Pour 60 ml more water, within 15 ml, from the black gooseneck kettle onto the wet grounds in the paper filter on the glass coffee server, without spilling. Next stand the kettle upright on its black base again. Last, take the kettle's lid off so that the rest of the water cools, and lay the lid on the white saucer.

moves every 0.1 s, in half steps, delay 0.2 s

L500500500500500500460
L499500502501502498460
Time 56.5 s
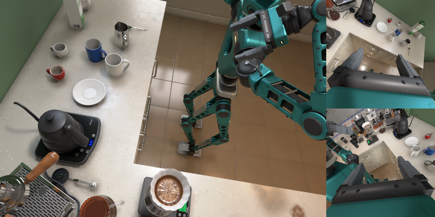C560 R561597451469556423412514545094e564622538 L566603371429569511494478597094e625614313

L499502502504506498460
L498504503506512495460
L495504506510520493460
L494504508514526491463
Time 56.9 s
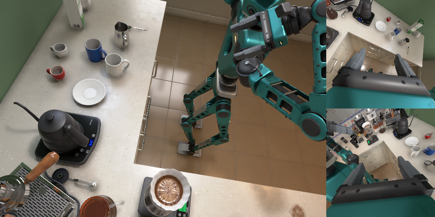C560 R561597451469556423412514545094e564622538 L566604371431571517498476597074e623615312

L493506510518534489500
L493506510521538485500
L495506511523540485500
L495506511523540485500
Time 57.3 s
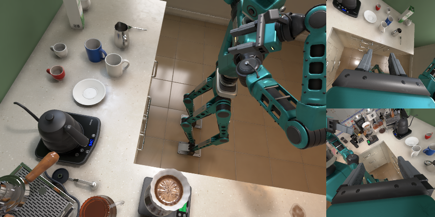C560 R561597451469556423412514545094e564622538 L565605373445572542519462591038e612622307

L495506511523540485500
L496504509525540486500
L495502506524538488500
L494504505524538488500
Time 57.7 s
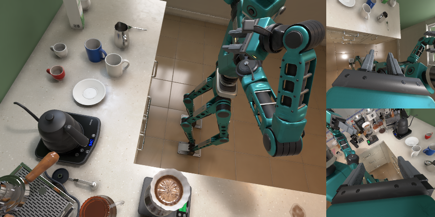C560 R561597451469556423412514545094e564622538 L564606375470566569539443572037e598632304

L495504506527538487500
L495502504528538486500
L494502501528538486500
L494502501527538487500
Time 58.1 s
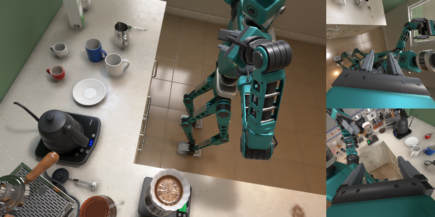C560 R561597451469556423412514545094e564622538 L562607376499552585550427546037e585644305

L494502501528538486500
L494502498528536486500e465544517
L492504497528536486500
L492504497529536484500
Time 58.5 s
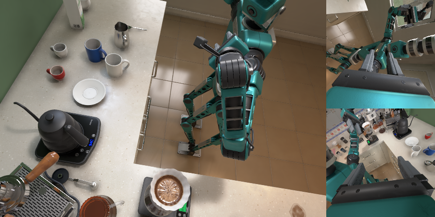C560 R561597451469556423412514545094e564622538 L561607376529532590551415514037e576654309

L491504496531536485500
L490504493531536485500
L489506492529536484500
L486506492529534484500
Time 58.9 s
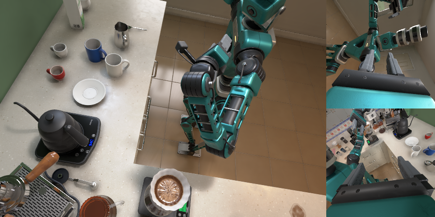C560 R561597451469556423412514545094e564622538 L559608375556506583540410480037e567665315

L486506492529534484500
L485508489529536484500
L484510488529536484500
L481510489529534484500
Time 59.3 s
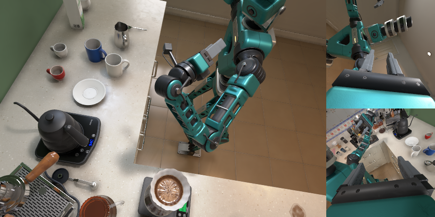C560 R561597451469556423412514545094e564622538 L556609373575482563519414452037e560676325

L481512489527534483500
L479512487529536481500
L476514485530536482500
L473516486529534484500
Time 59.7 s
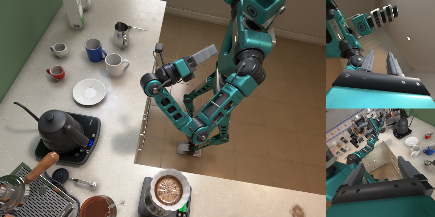C560 R561597451469556423412514545094e564622538 L552612370585460535493427432037e555686336

L472516484527534483500
L469518485529536481500
L466520485529536481500
L465522484529534484500
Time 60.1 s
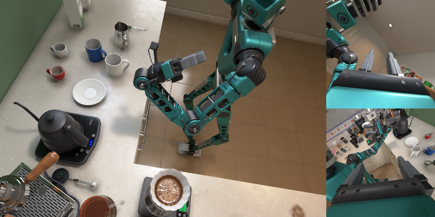C560 R561597451469556423412514545094e564622538 L545616367583444501464446424037e553694349

L461524482529534484500
L457526481529536481500
L453528483529536481500
L450530483530534482500
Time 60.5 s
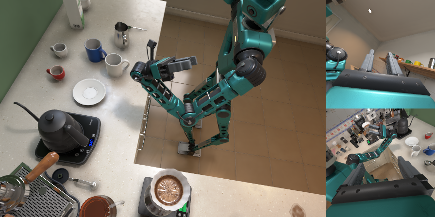C560 R561597451469556423412514545094e564622538 L536621363570437466438469428037e553699361

L446534483530534482500
L441536482529534481500
L437538481529536481500
L434542482529536481500
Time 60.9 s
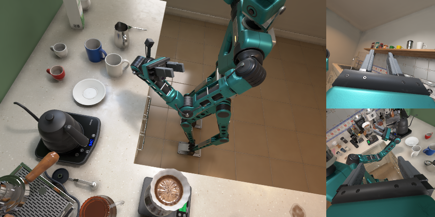C560 R561597451469556423412514545094e564622538 L524628359549440436418495442037e555703373

L430546481530534480500
L425550480528534478500
L421552479528534478500
L418556480528534478500e503500520
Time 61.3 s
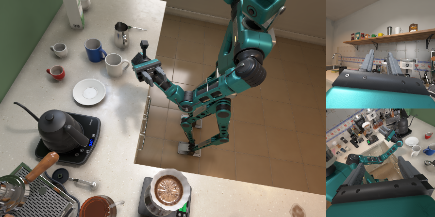C560 R561597451469556423412514545094e564622538 L509639354520452415407518467037e556705381

L414558482528534478500
L413562481528534478500
L410566481528536478500
L409568478527536480500
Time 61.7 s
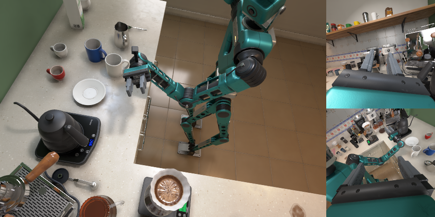C560 R561597451469556423412514545094e564622538 L490652350491470405407537498037e557704386

L409570478527534480500
L413570476523532482500
L420566474521528485500e489494485
L434556472515522489500
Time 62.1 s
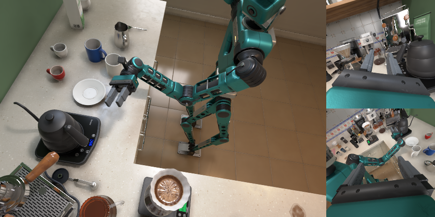C560 R561597451469556423412514545094e564622538 L470667346464493407417547529037e556703387

L448544472510514493500
L467530478505508496500
L481518481
L491508489
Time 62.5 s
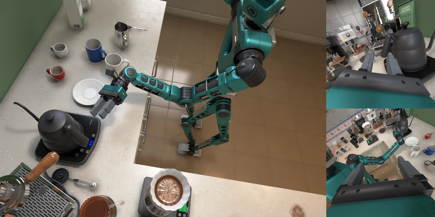C560 R561597451469556423412514545094e564622538 L459678340453503412424549542037e553702384

hold
L500500500
hold
hold
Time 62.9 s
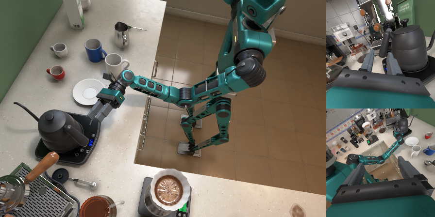C560 R561597451469556423412514545094e564622538 L457679339453503412424549543037e553701383

L497500498
L493500492
L487502483
L480506476501502498500
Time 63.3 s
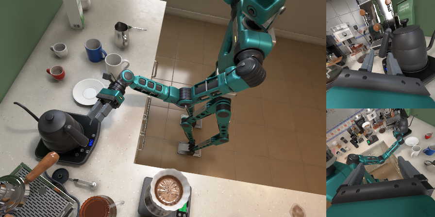C560 R561597451469556423412514545094e564622538 L457679338453503412424549543037e552701382

L474506468
L470508463500502500500
L470506463
L475506467500502500500
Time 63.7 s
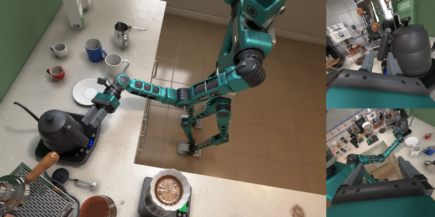C560 R561597451469556423412514545094e564622538 L451680331452503412424549543037e549698379

L480504470
L482502474
L485500477
L490500480
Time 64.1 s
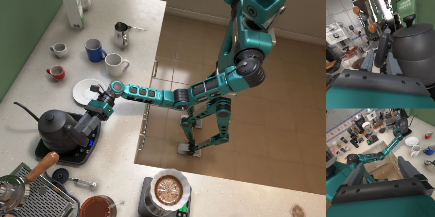C560 R561597451469556423412514545094e564622538 L446681325451503413425549544037e545694375

L492502487
L494500491
hold
hold
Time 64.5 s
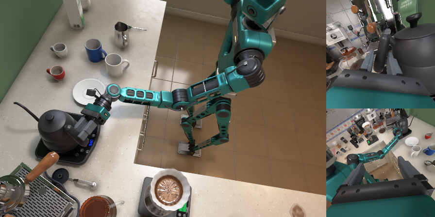C560 R561597451469556423412514545094e564622538 L444682321451503413425549544037e544692374

L500500500500500500463
hold
hold
hold
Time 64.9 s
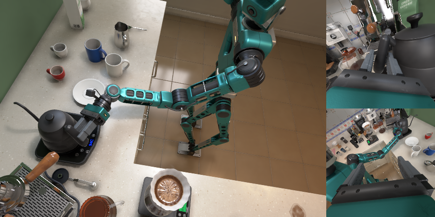C560 R561597451469556423412514545094e564622538 L444681321451504413425549544034e544692374

hold
hold
hold
L500496500500500503500
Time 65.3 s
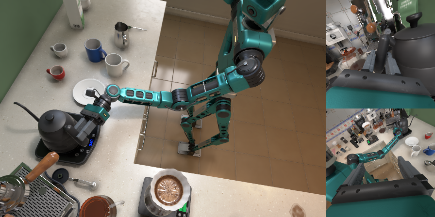C560 R561597451469556423412514545094e564622538 L444682321451504413425549544031e544692374

L500492500
L500482500502500504500
L499470502
L499456502501500506500e492490494
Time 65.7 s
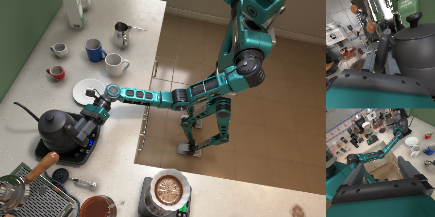C560 R561597451469556423412514545094e564622538 L444681321451505413425549545031e543692374

L500454500e492488494
L499448502500500510500
L499452504500500507500
L500464503
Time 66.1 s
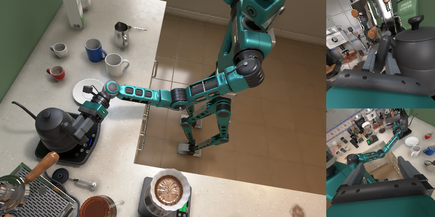C560 R561597450469556423412514545094e564622538 L443674321451505413426550545031e542689374

L502478501
L502486501
hold
L503490502
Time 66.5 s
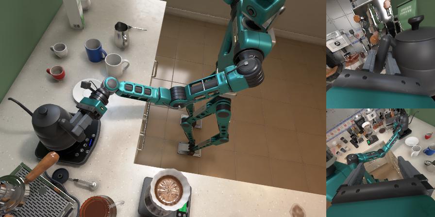C560 R560597450469556423412514545094e564622538 L443670321451505413426551544031e541688374

hold
L504490501500500510500
L507486500
L512478501501498508500
L520468503502494507500
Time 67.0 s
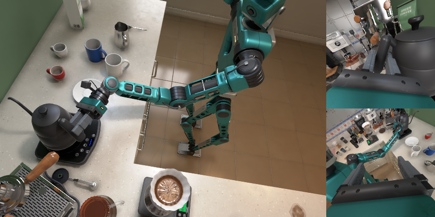C560 R560597451469556423412514545094e564622538 L443670321451504413426550544031e541688374

L529456504501492506500
L542446503499490504500
L554440505498488506500
L565432506496486505500
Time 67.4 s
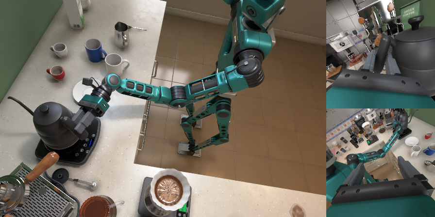C560 R560597451469556423412514545094e564622538 L448663322455505411425552541031e541689376

L575426505498482503500e502504507
L584428507498480503500
L590430509496478505500
L594436507495476506500
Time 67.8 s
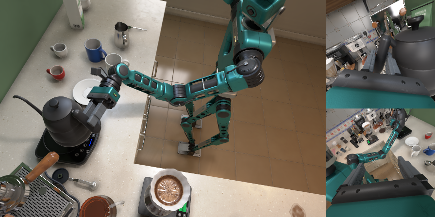C560 R561597451469556423412514545094e564622538 L462650323465506406423555532031e542690379

L597440506495476506500
L601446507495474504500e504504501
L603450508496474502500e504504495
L605454505495472504500
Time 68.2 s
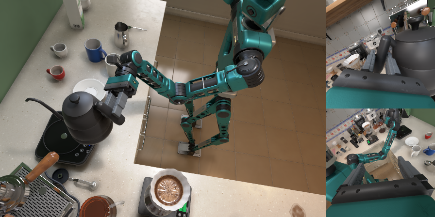C560 R561597451469556423412514545094e564622538 L483638324482505402420557517031e542690381

L606456503495470504500
L606462503496470502500
L606466503496470502500
L609472503494468501500e508512479
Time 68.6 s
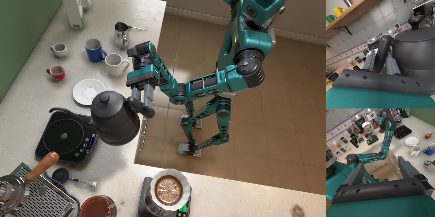C560 R561597451469556423412514545094e564622538 L506630325504504400421561499031e542690381

L609476500494468501500
L607480499494466501500
L606482501496466499500
L602488500496466499500
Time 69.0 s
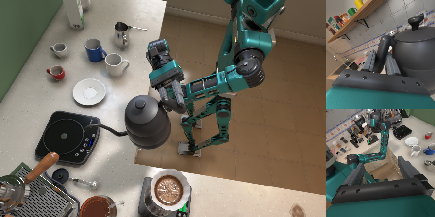C560 R561597450469556423412514545094e564622538 L530625325527503404425564481031e543692378

L596490501494464498500e514518463
L589492503495464496500e517518460
L582496503497468498500e518518466
L568496505496472499500e516518472
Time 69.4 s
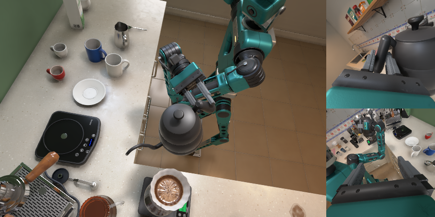C560 R561597451469556423412514545094e564622538 L552624325552502415436567462031e546694372

L555496506494474498500
L541496505496480499500
L529496504496484499500
L519494504494490501500
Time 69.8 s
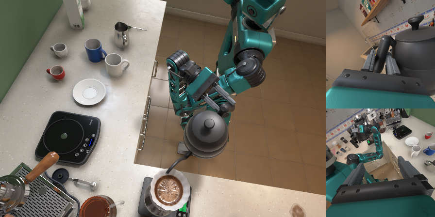C560 R561597451469556423412514545094e564622539 L567625326569501428448570451031e548695368

L510494503493494500500
L506494502
hold
L500494503492500501500
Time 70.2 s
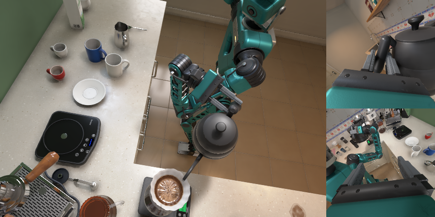C560 R561597451469556423412514545094e564622538 L570625326574500433453571447031e549696366

L500494503490500500500
hold
hold
hold
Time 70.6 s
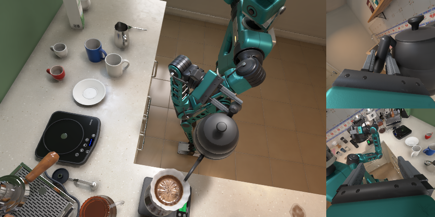C560 R561597450469556423412514545094e564622538 L570625326574498433453570446031e550697366

L500494503492500501500
hold
hold
hold
L496492505494500501500
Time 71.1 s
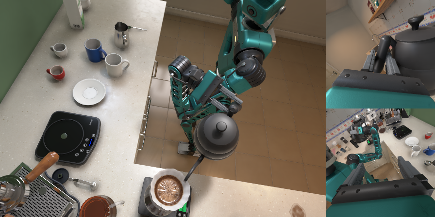C560 R561597450469556423412514545094e564622538 L570625326574497433453570445031e550697366

L490490507496500499500
L483488510500500497500
L479484509501502496500
L476480505502502494500
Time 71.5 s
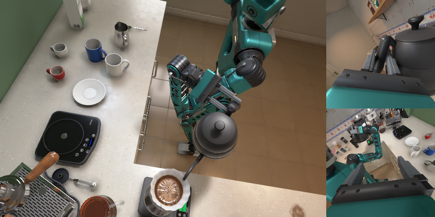C560 R561597450469556423412514545094e564622538 L568624327574498433455572447031e548696367

L477476501503500492500
L482472494505500494500
L488472489505500494500
L493474490502500494500
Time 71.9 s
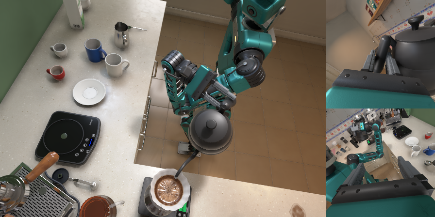C560 R561597450469556423412514545094e564622538 L563620327574498432459578453031e544691369

L496478492502500494500
L496482495500500497500
L497486498498500499500
hold
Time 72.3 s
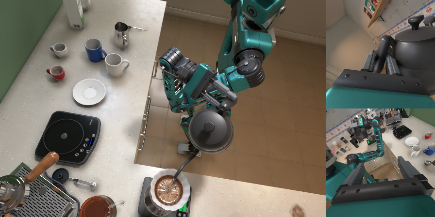C560 R561597451469556423412514545094e564622539 L561617325574499433463582458031e541688369

hold
hold
hold
hold
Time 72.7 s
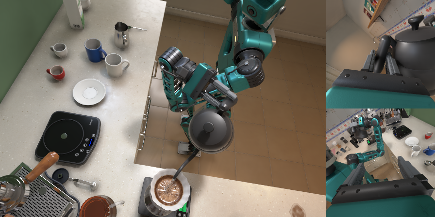C560 R561597451469556423412514545094e564622539 L561616325574499433463583458031e541687369

L500494503496500499500
Le500500493
hold
hold
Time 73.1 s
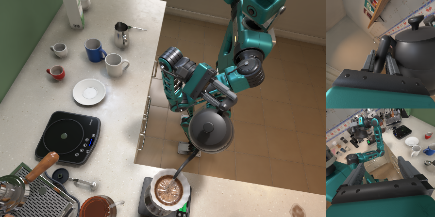C560 R561597451469556423412514545094e564622538 L561616325574499433463583459031e541687369

hold
hold
hold
hold
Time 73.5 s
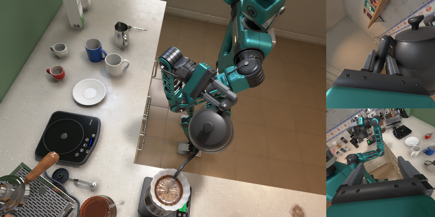C560 R561597451469556423412514545094e564622538 L561616325574499433463583458031e541687369

hold
hold
hold
hold
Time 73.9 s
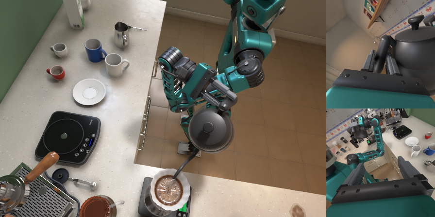C560 R561597451469556423412514545094e564622538 L561616325574499433463583458031e541687369

hold
hold
hold
hold
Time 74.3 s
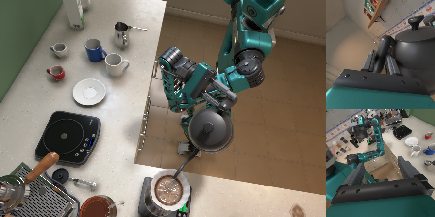C560 R561597451469556423412514545094e564622538 L561616325574499433463583458031e541687369

hold
hold
hold
hold
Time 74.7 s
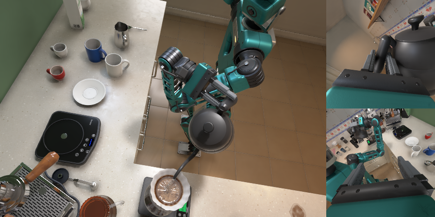C560 R561597451469556423412514545094e564622538 L561616325574499433463583458031e541687369

hold
hold
hold
hold
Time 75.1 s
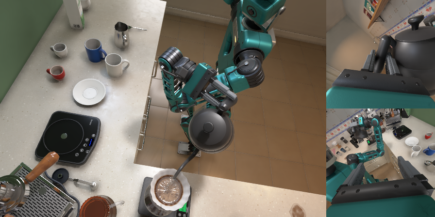C560 R561597451469556423412514545094e564622538 L561616325574499433463583458031e541687369

hold
hold
hold
hold
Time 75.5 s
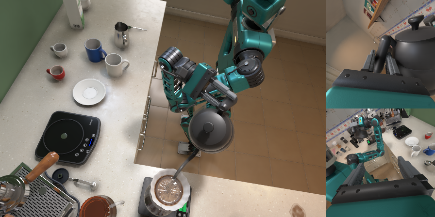C560 R561597451469556423412514545094e564622538 L561616325574499433463583458031e541687369

hold
hold
hold
hold
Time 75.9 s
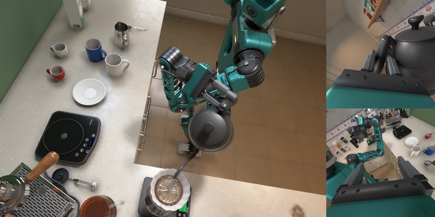C560 R561597451469556423412514545094e564622538 L561616325574499433463583458031e541687369

hold
hold
hold
hold
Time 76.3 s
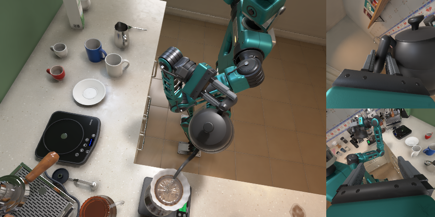C560 R561597451469556423412514545094e564622538 L561616325574499433463583458031e541687369

hold
hold
hold
hold
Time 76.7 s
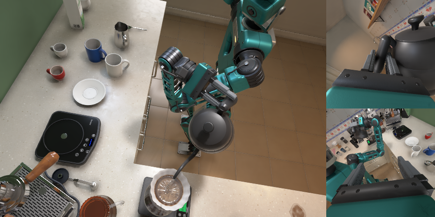C560 R561597451469556423412514545094e564622538 L561616325574499433463583458031e541687369

L503496502
L503500502493500502500
L504504505492500504500
L507512508488500506500
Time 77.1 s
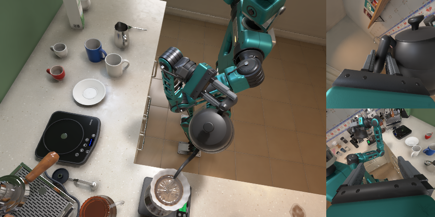C560 R561597451469556423412514545094e564622538 L561617325574499433463583458031e541688369

L513518509484500508500
L522522511482500511500
L530522510482500514500
L533516509485500511500e525524486
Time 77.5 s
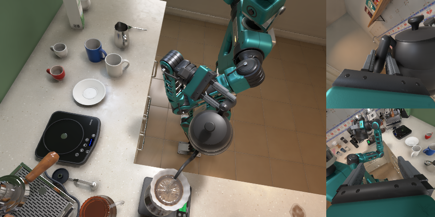C560 R561597451469556423412514545094e564622538 L564622326574498432458577452031e545693369

L532508506486500509500e521518485
L526500504487500508500e514510488
L519496504e507504490
L510496503e503502492
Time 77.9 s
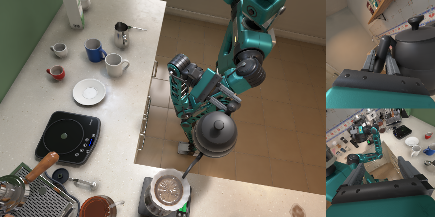C560 R561597450469556423412514545094e564622538 L571625327574497433454571447031e549697367

L503496502493500502500e502500494
Le502498494
hold
hold
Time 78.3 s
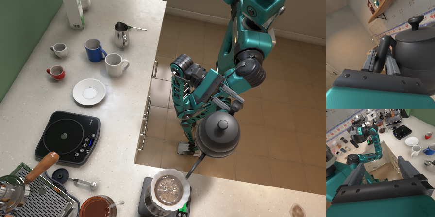C560 R561597451469556423412514545094e564622538 L572625328574498433453570446031e550698367

hold
hold
hold
hold
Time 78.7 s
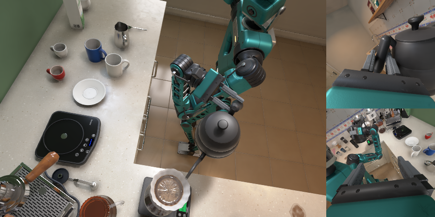C560 R561597451469556423412514545094e564622538 L572625328574498433453570446031e550698367

hold
hold
hold
hold
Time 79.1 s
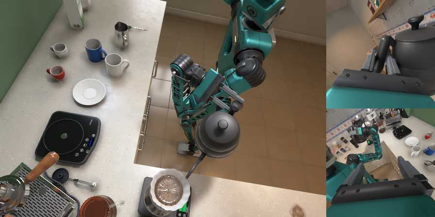C560 R561597451469556423412514545094e564622538 L572625328574498433453570446031e550698367

hold
hold
hold
hold
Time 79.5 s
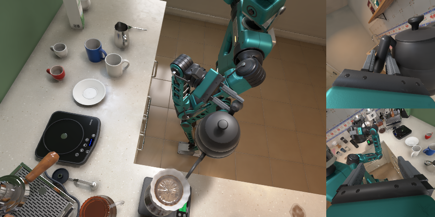C560 R561597451469556423412514545094e564622538 L572625328574498433453570446031e550698367

hold
hold
hold
hold
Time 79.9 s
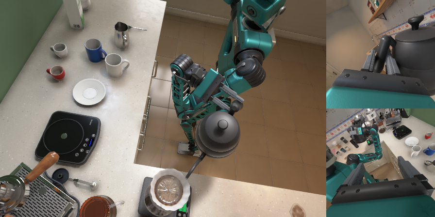C560 R561597451469556423412514545094e564622538 L572625328574498433453570446031e550698367

hold
L497494500493502502500
L491494499493504502500
L481492499493508502500
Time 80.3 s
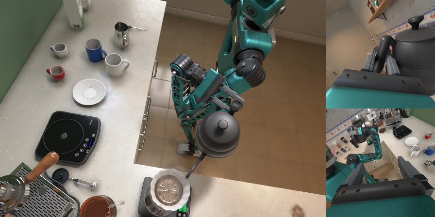C560 R561597451469556423412514545094e564622538 L571625328574498432453570446031e550697367

L474492498493514502500
L464494496492518504500
L454494496492522507500
L439494495492526507500e489488515
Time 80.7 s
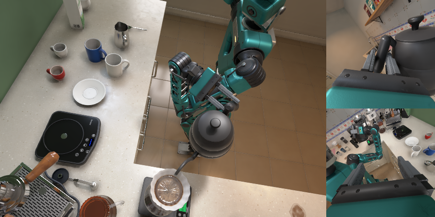C560 R561597451469556423412514545094e564622538 L565625327566498425447569450031e549697369

L429494495492530507500e489490515
L419496495492532507500e491490516
L412496495494534508500e491490516
L408500497493534510500e492488514
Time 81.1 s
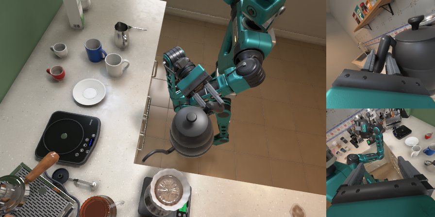C560 R561597451469556423412514545094e564622538 L550625325548499412434565463031e546695374

L404504499493532510500e493492512
L401506500496532509500e492492511
L400508498496532509500e493490510
L400512501495530511500e496492509
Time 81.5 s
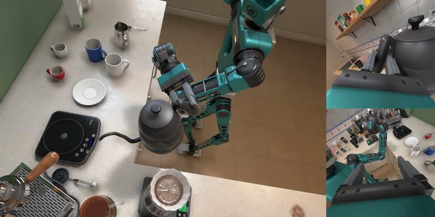C560 R561597451469556423412514545094e564623538 L528627324524500403424562481031e545694377

L401516500496530512500e495494506
L401520500499530512500e493492502
L402522498499528512500e494492501
L404526496499526512500e496494499
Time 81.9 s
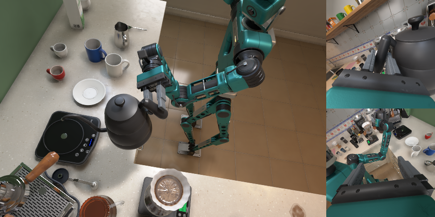C560 R561597451469556423412514545094e564623538 L505632324501501400418558500031e544693379

L406530496500526510500e495494496
L408534497500526510500e496494495
L412536498501524513500e496494492
L414540496502522511500e494494491
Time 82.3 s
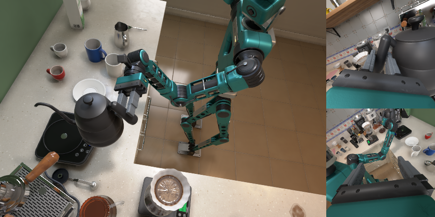C560 R561597451469556423412514545094e564622538 L482640323481502402418555517031e544692379

L416542496502522511500e493494490
L424544496502522511500e494496491
L431546496503520510500e495496489
L440546498503516510500e495494486
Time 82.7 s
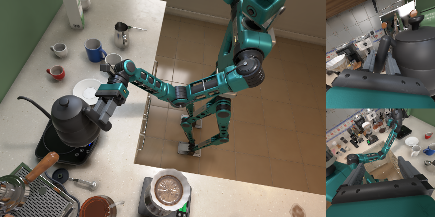C560 R560597451469556423412514545094e564622538 L463652322465503407420551532031e543692377

L448546497503514510500e497496488
L458544497503512510500e497498490
L467540498503508510500e497496490
L476532500501506508500e499498492
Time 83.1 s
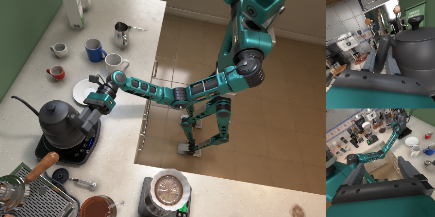C560 R561597451469556423412514545094e564622538 L450665322454504411424550541031e543691375

L484524498501506508500e499500494
L492516497e501502496
L497508498e501500496
L497504500501502508500e500500497
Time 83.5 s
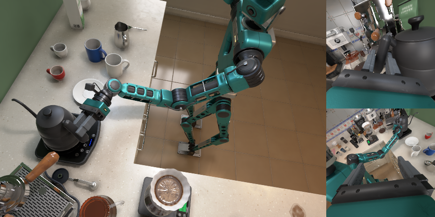C560 R561597451469556423412514545094e564622538 L445674321451505413425549545031e543691374

L499498502
hold
L503492500503500510500
L503492500505500511500
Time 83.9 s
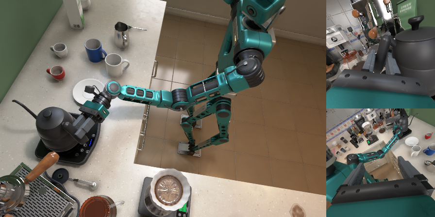C560 R561597451469556423412514545094e564622539 L444676321450505414425548546031e543691373

hold
L503492502504498508500
L503494502
L503496502503500510500
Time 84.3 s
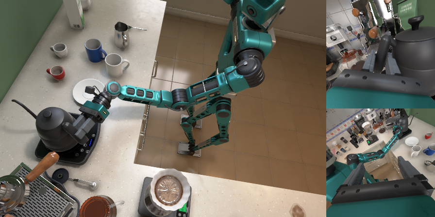C560 R561597451469556423412514545094e564622539 L444676321450506413424546546031e543691374

L503502500503500510500
L503504500503500510500
L504508501503500510500
L503510502503500510500
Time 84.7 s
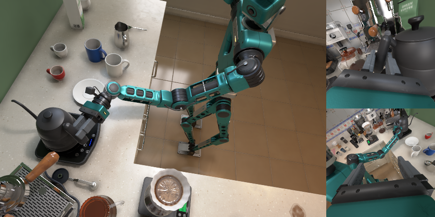C560 R560597451469556423412514545094e564622539 L444678321450506413423544547031e543691374

L502508501
L502502501502500507500
L504498501
L504496501
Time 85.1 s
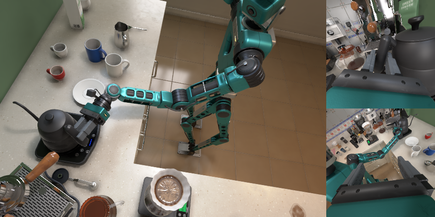C560 R560597451469556423412514545094e564622539 L444681321450506413423543547031e544692374

L502496501
L502496501
hold
hold
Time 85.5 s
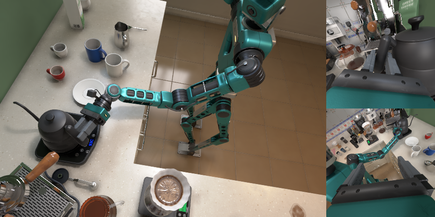C560 R561597451469556423412514545094e564622539 L444681321450506413423543547031e544692374

L502500501498500499510
L502502501498500496507
L506504502497498498500
L507510508495500496500
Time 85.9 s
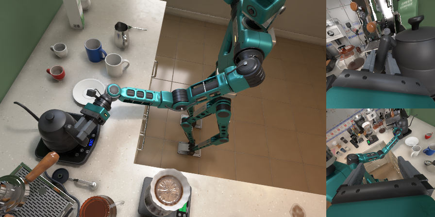C560 R561597451469556423412514545094e564622539 L444681321450505413424545547040e544692374

L510508517495500496500
L517502525497500498500
L519494531501502498500e515518511
L518484533505504496500e513516512
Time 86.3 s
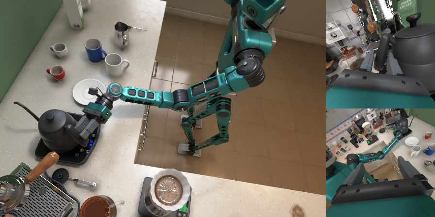C560 R561597451469556423412514545094e564622539 L447682325451504413425548545038e546695375

L513468529514510495500
L508454526519514494500
L505440521524518495500
L498436516528520493500
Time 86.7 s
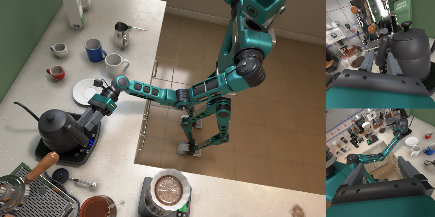C560 R561597451469556423412514545094e564622539 L450675331445513418430546554038e548697379

L492444511528522493500
L484456508528522493500
L476468505529522491500e465456494
L470478503529522491508e467452488
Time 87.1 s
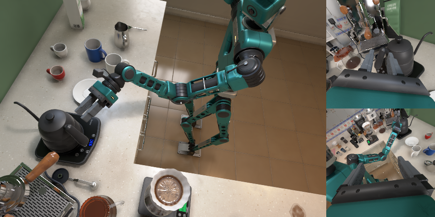C560 R561597451469556423412514545094e564622539 L448663334434532433442535574038e542690382

L467484501530522492500
L464486501529520494500e467442498
L466486500528520493500e467434508
L466486502528522493500e469426512
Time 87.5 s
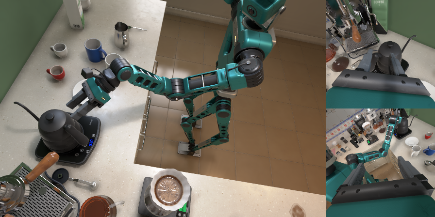C560 R561597451469556423412514545094e564622539 L441659335427549453457520588046e535678381

L470486503525520493500e475428507
L478488503522516494500e481436499
L484492501515512496500e488454493
L490494500508506499500e494472495
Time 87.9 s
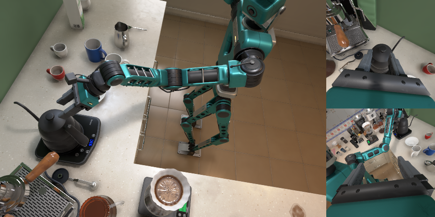C560 R561597451469556423412514545094e564622538 L434656335424560475472504596046e529663382

L496496499506502499500e498486499
L500498500
hold
hold
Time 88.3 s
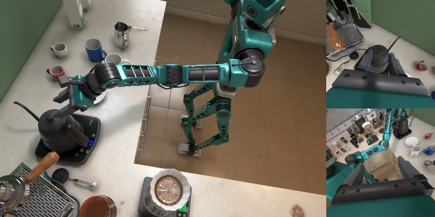C560 R561597451469556423412514545094e564623538 L433655335424562481475499597046e528659381

hold
hold
L498502499
hold
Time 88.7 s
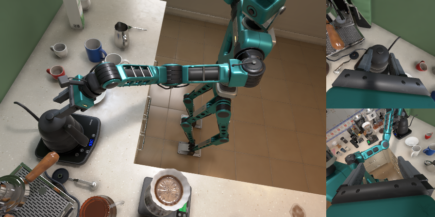C560 R561597451469556423412514545094e564622538 L433655335424562481475499597046e528659381

L500502497
hold
hold
hold
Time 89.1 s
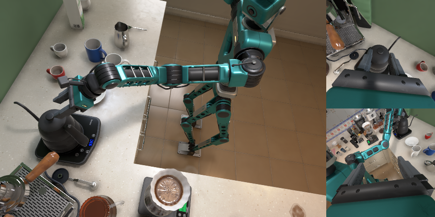C560 R561597451469556423412514545094e564622538 L433656335424562480475499597046e528659381

L496506499
L490514497e500496503
L482524494e499490504
L476528492e497484500
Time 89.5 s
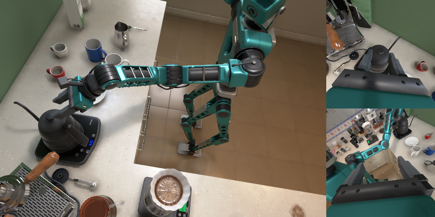C560 R561597451469556423412514545094e564622538 L432657335424562480475500597046e528658381

L473532490e498484493
L473532490e499488487
L478526493e500488490
L482518497e499488492
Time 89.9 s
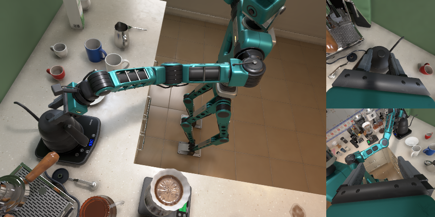C560 R561597451469556423412514545094e564622538 L426664333424562481475500597046e527655379

L488512499e499492492
L492506497
L497502498
hold
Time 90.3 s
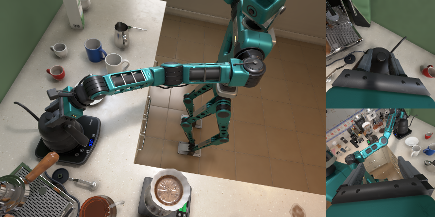C560 R561597451469556423412514545094e564622538 L423667332424562481475499597046e527653377

L499500502499500502474
hold
L500500500
hold
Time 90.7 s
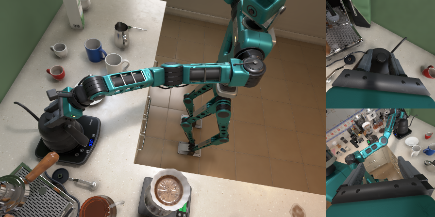C560 R561597451469556423412514545094e564622539 L423667332423561480475500597040e527653377

hold
hold
hold
L501500498498500499494
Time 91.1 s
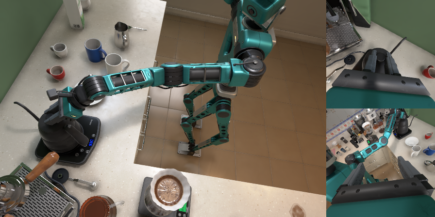C560 R561597451469556423412514545094e564622539 L423667332423561480475500597026e527653377

hold
hold
hold
hold
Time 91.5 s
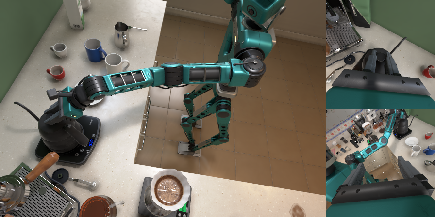C560 R561597451469556423412514545094e564622539 L423667332424561480475500597026e527653377

L501496498
L501492498
L501482498500500500500
L501476498
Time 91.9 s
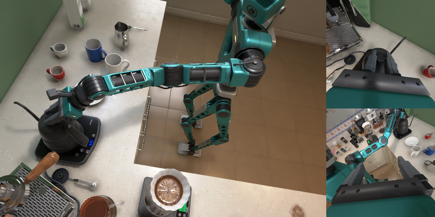C560 R561597451469556423412514545094e564622539 L423666332424561480475500597026e527653377

L504470508
L505470524500502500500
L509472541500504500500
L513478557501506498500
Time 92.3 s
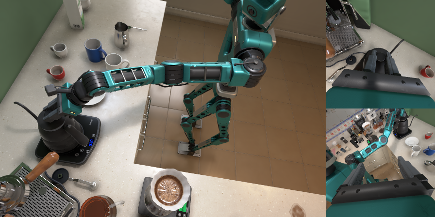C560 R561597451469556423412514545094e564622539 L424661334424561481475500597026e527650379

L519488573501506498500
L522498588498508499500
L523510594498510499500
L523522591501510498500
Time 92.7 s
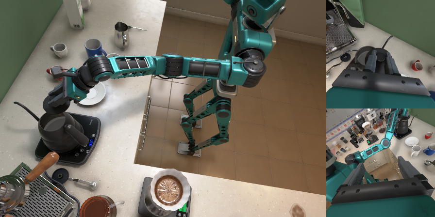C560 R561597451469556423412514545094e564622538 L428658350423562485480500598026e528653392

L522538585501510498500
L521550580501510498500
L520562571501510498500
L517572565498510499500
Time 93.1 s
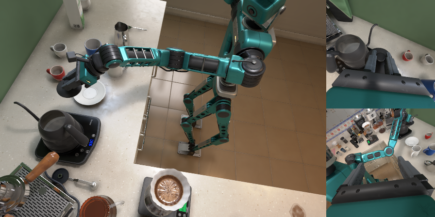C560 R561597451469556423412514545094e564622538 L433665369423563491488500599026e534661406

L515578558498510499500e533554529
L513578554501510498500e532560514
L511574545e530564500
L511564540500506500500e529560491
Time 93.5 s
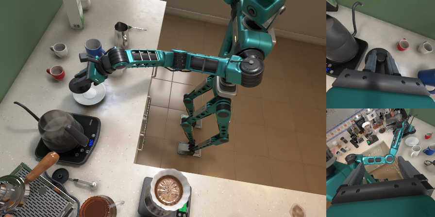C560 R561597451469556423412514545094e564622538 L436682382423564496495500600026e541673413

L509552531e522550487
L505540521e517536487
L503526512e509524487
L502514507e505516489
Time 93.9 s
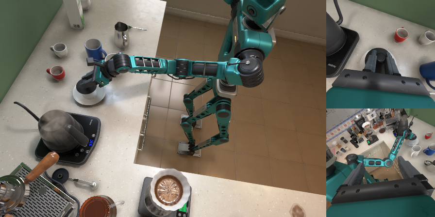C560 R561597451469556423412514545094e564622538 L438694389423564498498500600026e546684411

L502506501
L500502500
hold
hold
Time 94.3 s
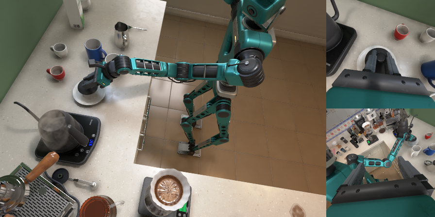C560 R561597451469556423412514545094e564622538 L438696390423563498498500600026e547686410

L500504500
L501508498
L501516498
L502522497
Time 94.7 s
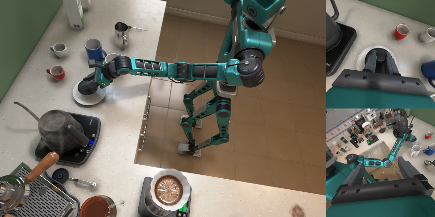C560 R561597451469556423412514545094e564622538 L438697390423564498498500600026e547686410

L502526497
L502526497
L503524500
L503520500
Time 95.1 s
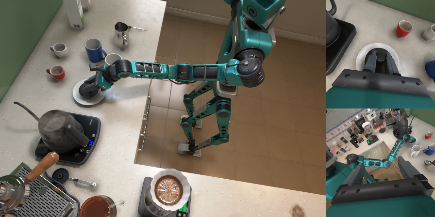C560 R561597451469556423412514545094e564622538 L439702389423563498498500600026e549689409

L500514500
L500510500
L500506500
L500504500500500500524
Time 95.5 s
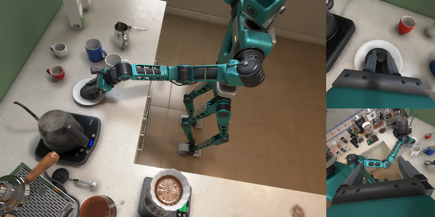C560 R561597451469556423412514545094e564622538 L439705389423563498498500600026e550690409

hold
hold
hold
hold
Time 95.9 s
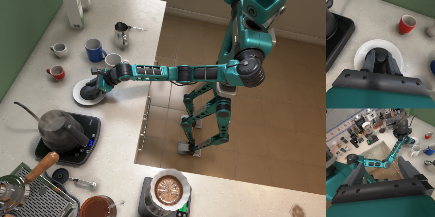C560 R561597451469556423412514545094e564622538 L439706389423563498498500600041e550690409

hold
hold
hold
L503496500
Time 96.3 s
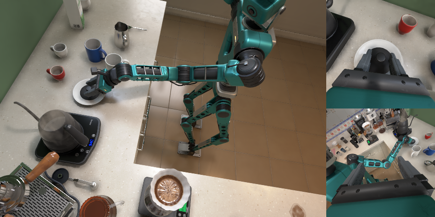C560 R561597451469556423412514545094e564622538 L439706389423564498498500600050e550690409

L506492499
L509484501
L514474501e504506498
L519460501e503508492
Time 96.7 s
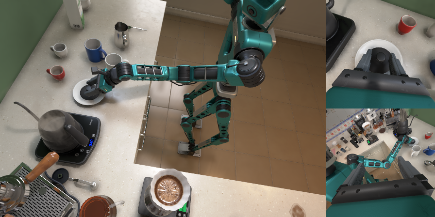C560 R561597451469556423412514545094e564622538 L440704389423563498498500600050e550690410

L520450500e498500499
L520440500e494490508
L519436501e490490500
L516440502e488494486
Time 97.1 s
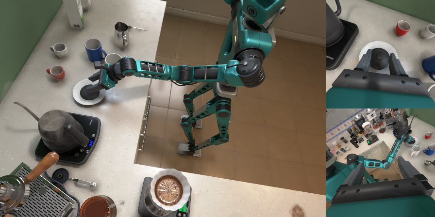C560 R561597451469556423412514545094e564622538 L444693389423563498498500600050e550690410

L513450499e487492488
L507466500
L503478500
L502488501
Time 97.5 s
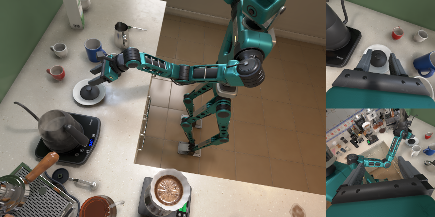C560 R561597451469556423412514545094e564622538 L447682389423563498498500600050e548689408

hold
L500500500
hold
hold
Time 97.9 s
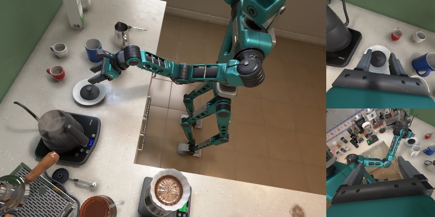C560 R561597451469556423412514545094e564622538 L447681389423563498498500600050e548688408

hold
hold
hold
hold
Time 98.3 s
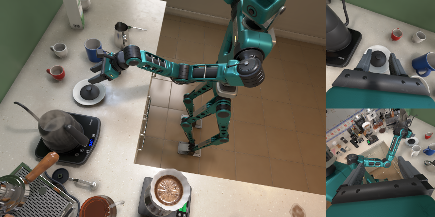C560 R561597451469556423412514545094e564622538 L447681389423563498498500600050e548688408

hold
hold
hold
hold
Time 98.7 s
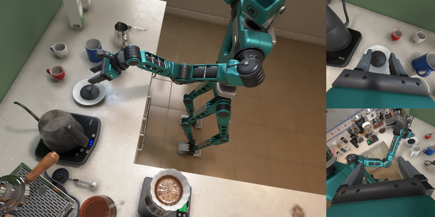C560 R561597451469556423412514545094e564622538 L447681389423563498498500600050e548688408

hold
hold
hold
hold
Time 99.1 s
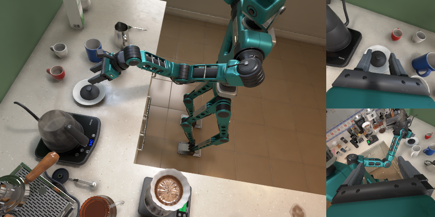C560 R561597451469556423412514545094e564622538 L447681389423563498498500600050e548688408

hold
hold
hold
hold
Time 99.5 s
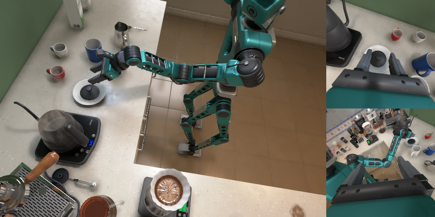C560 R561597451469556423412514545094e564622538 L447681389423563498498500600050e548688408

done
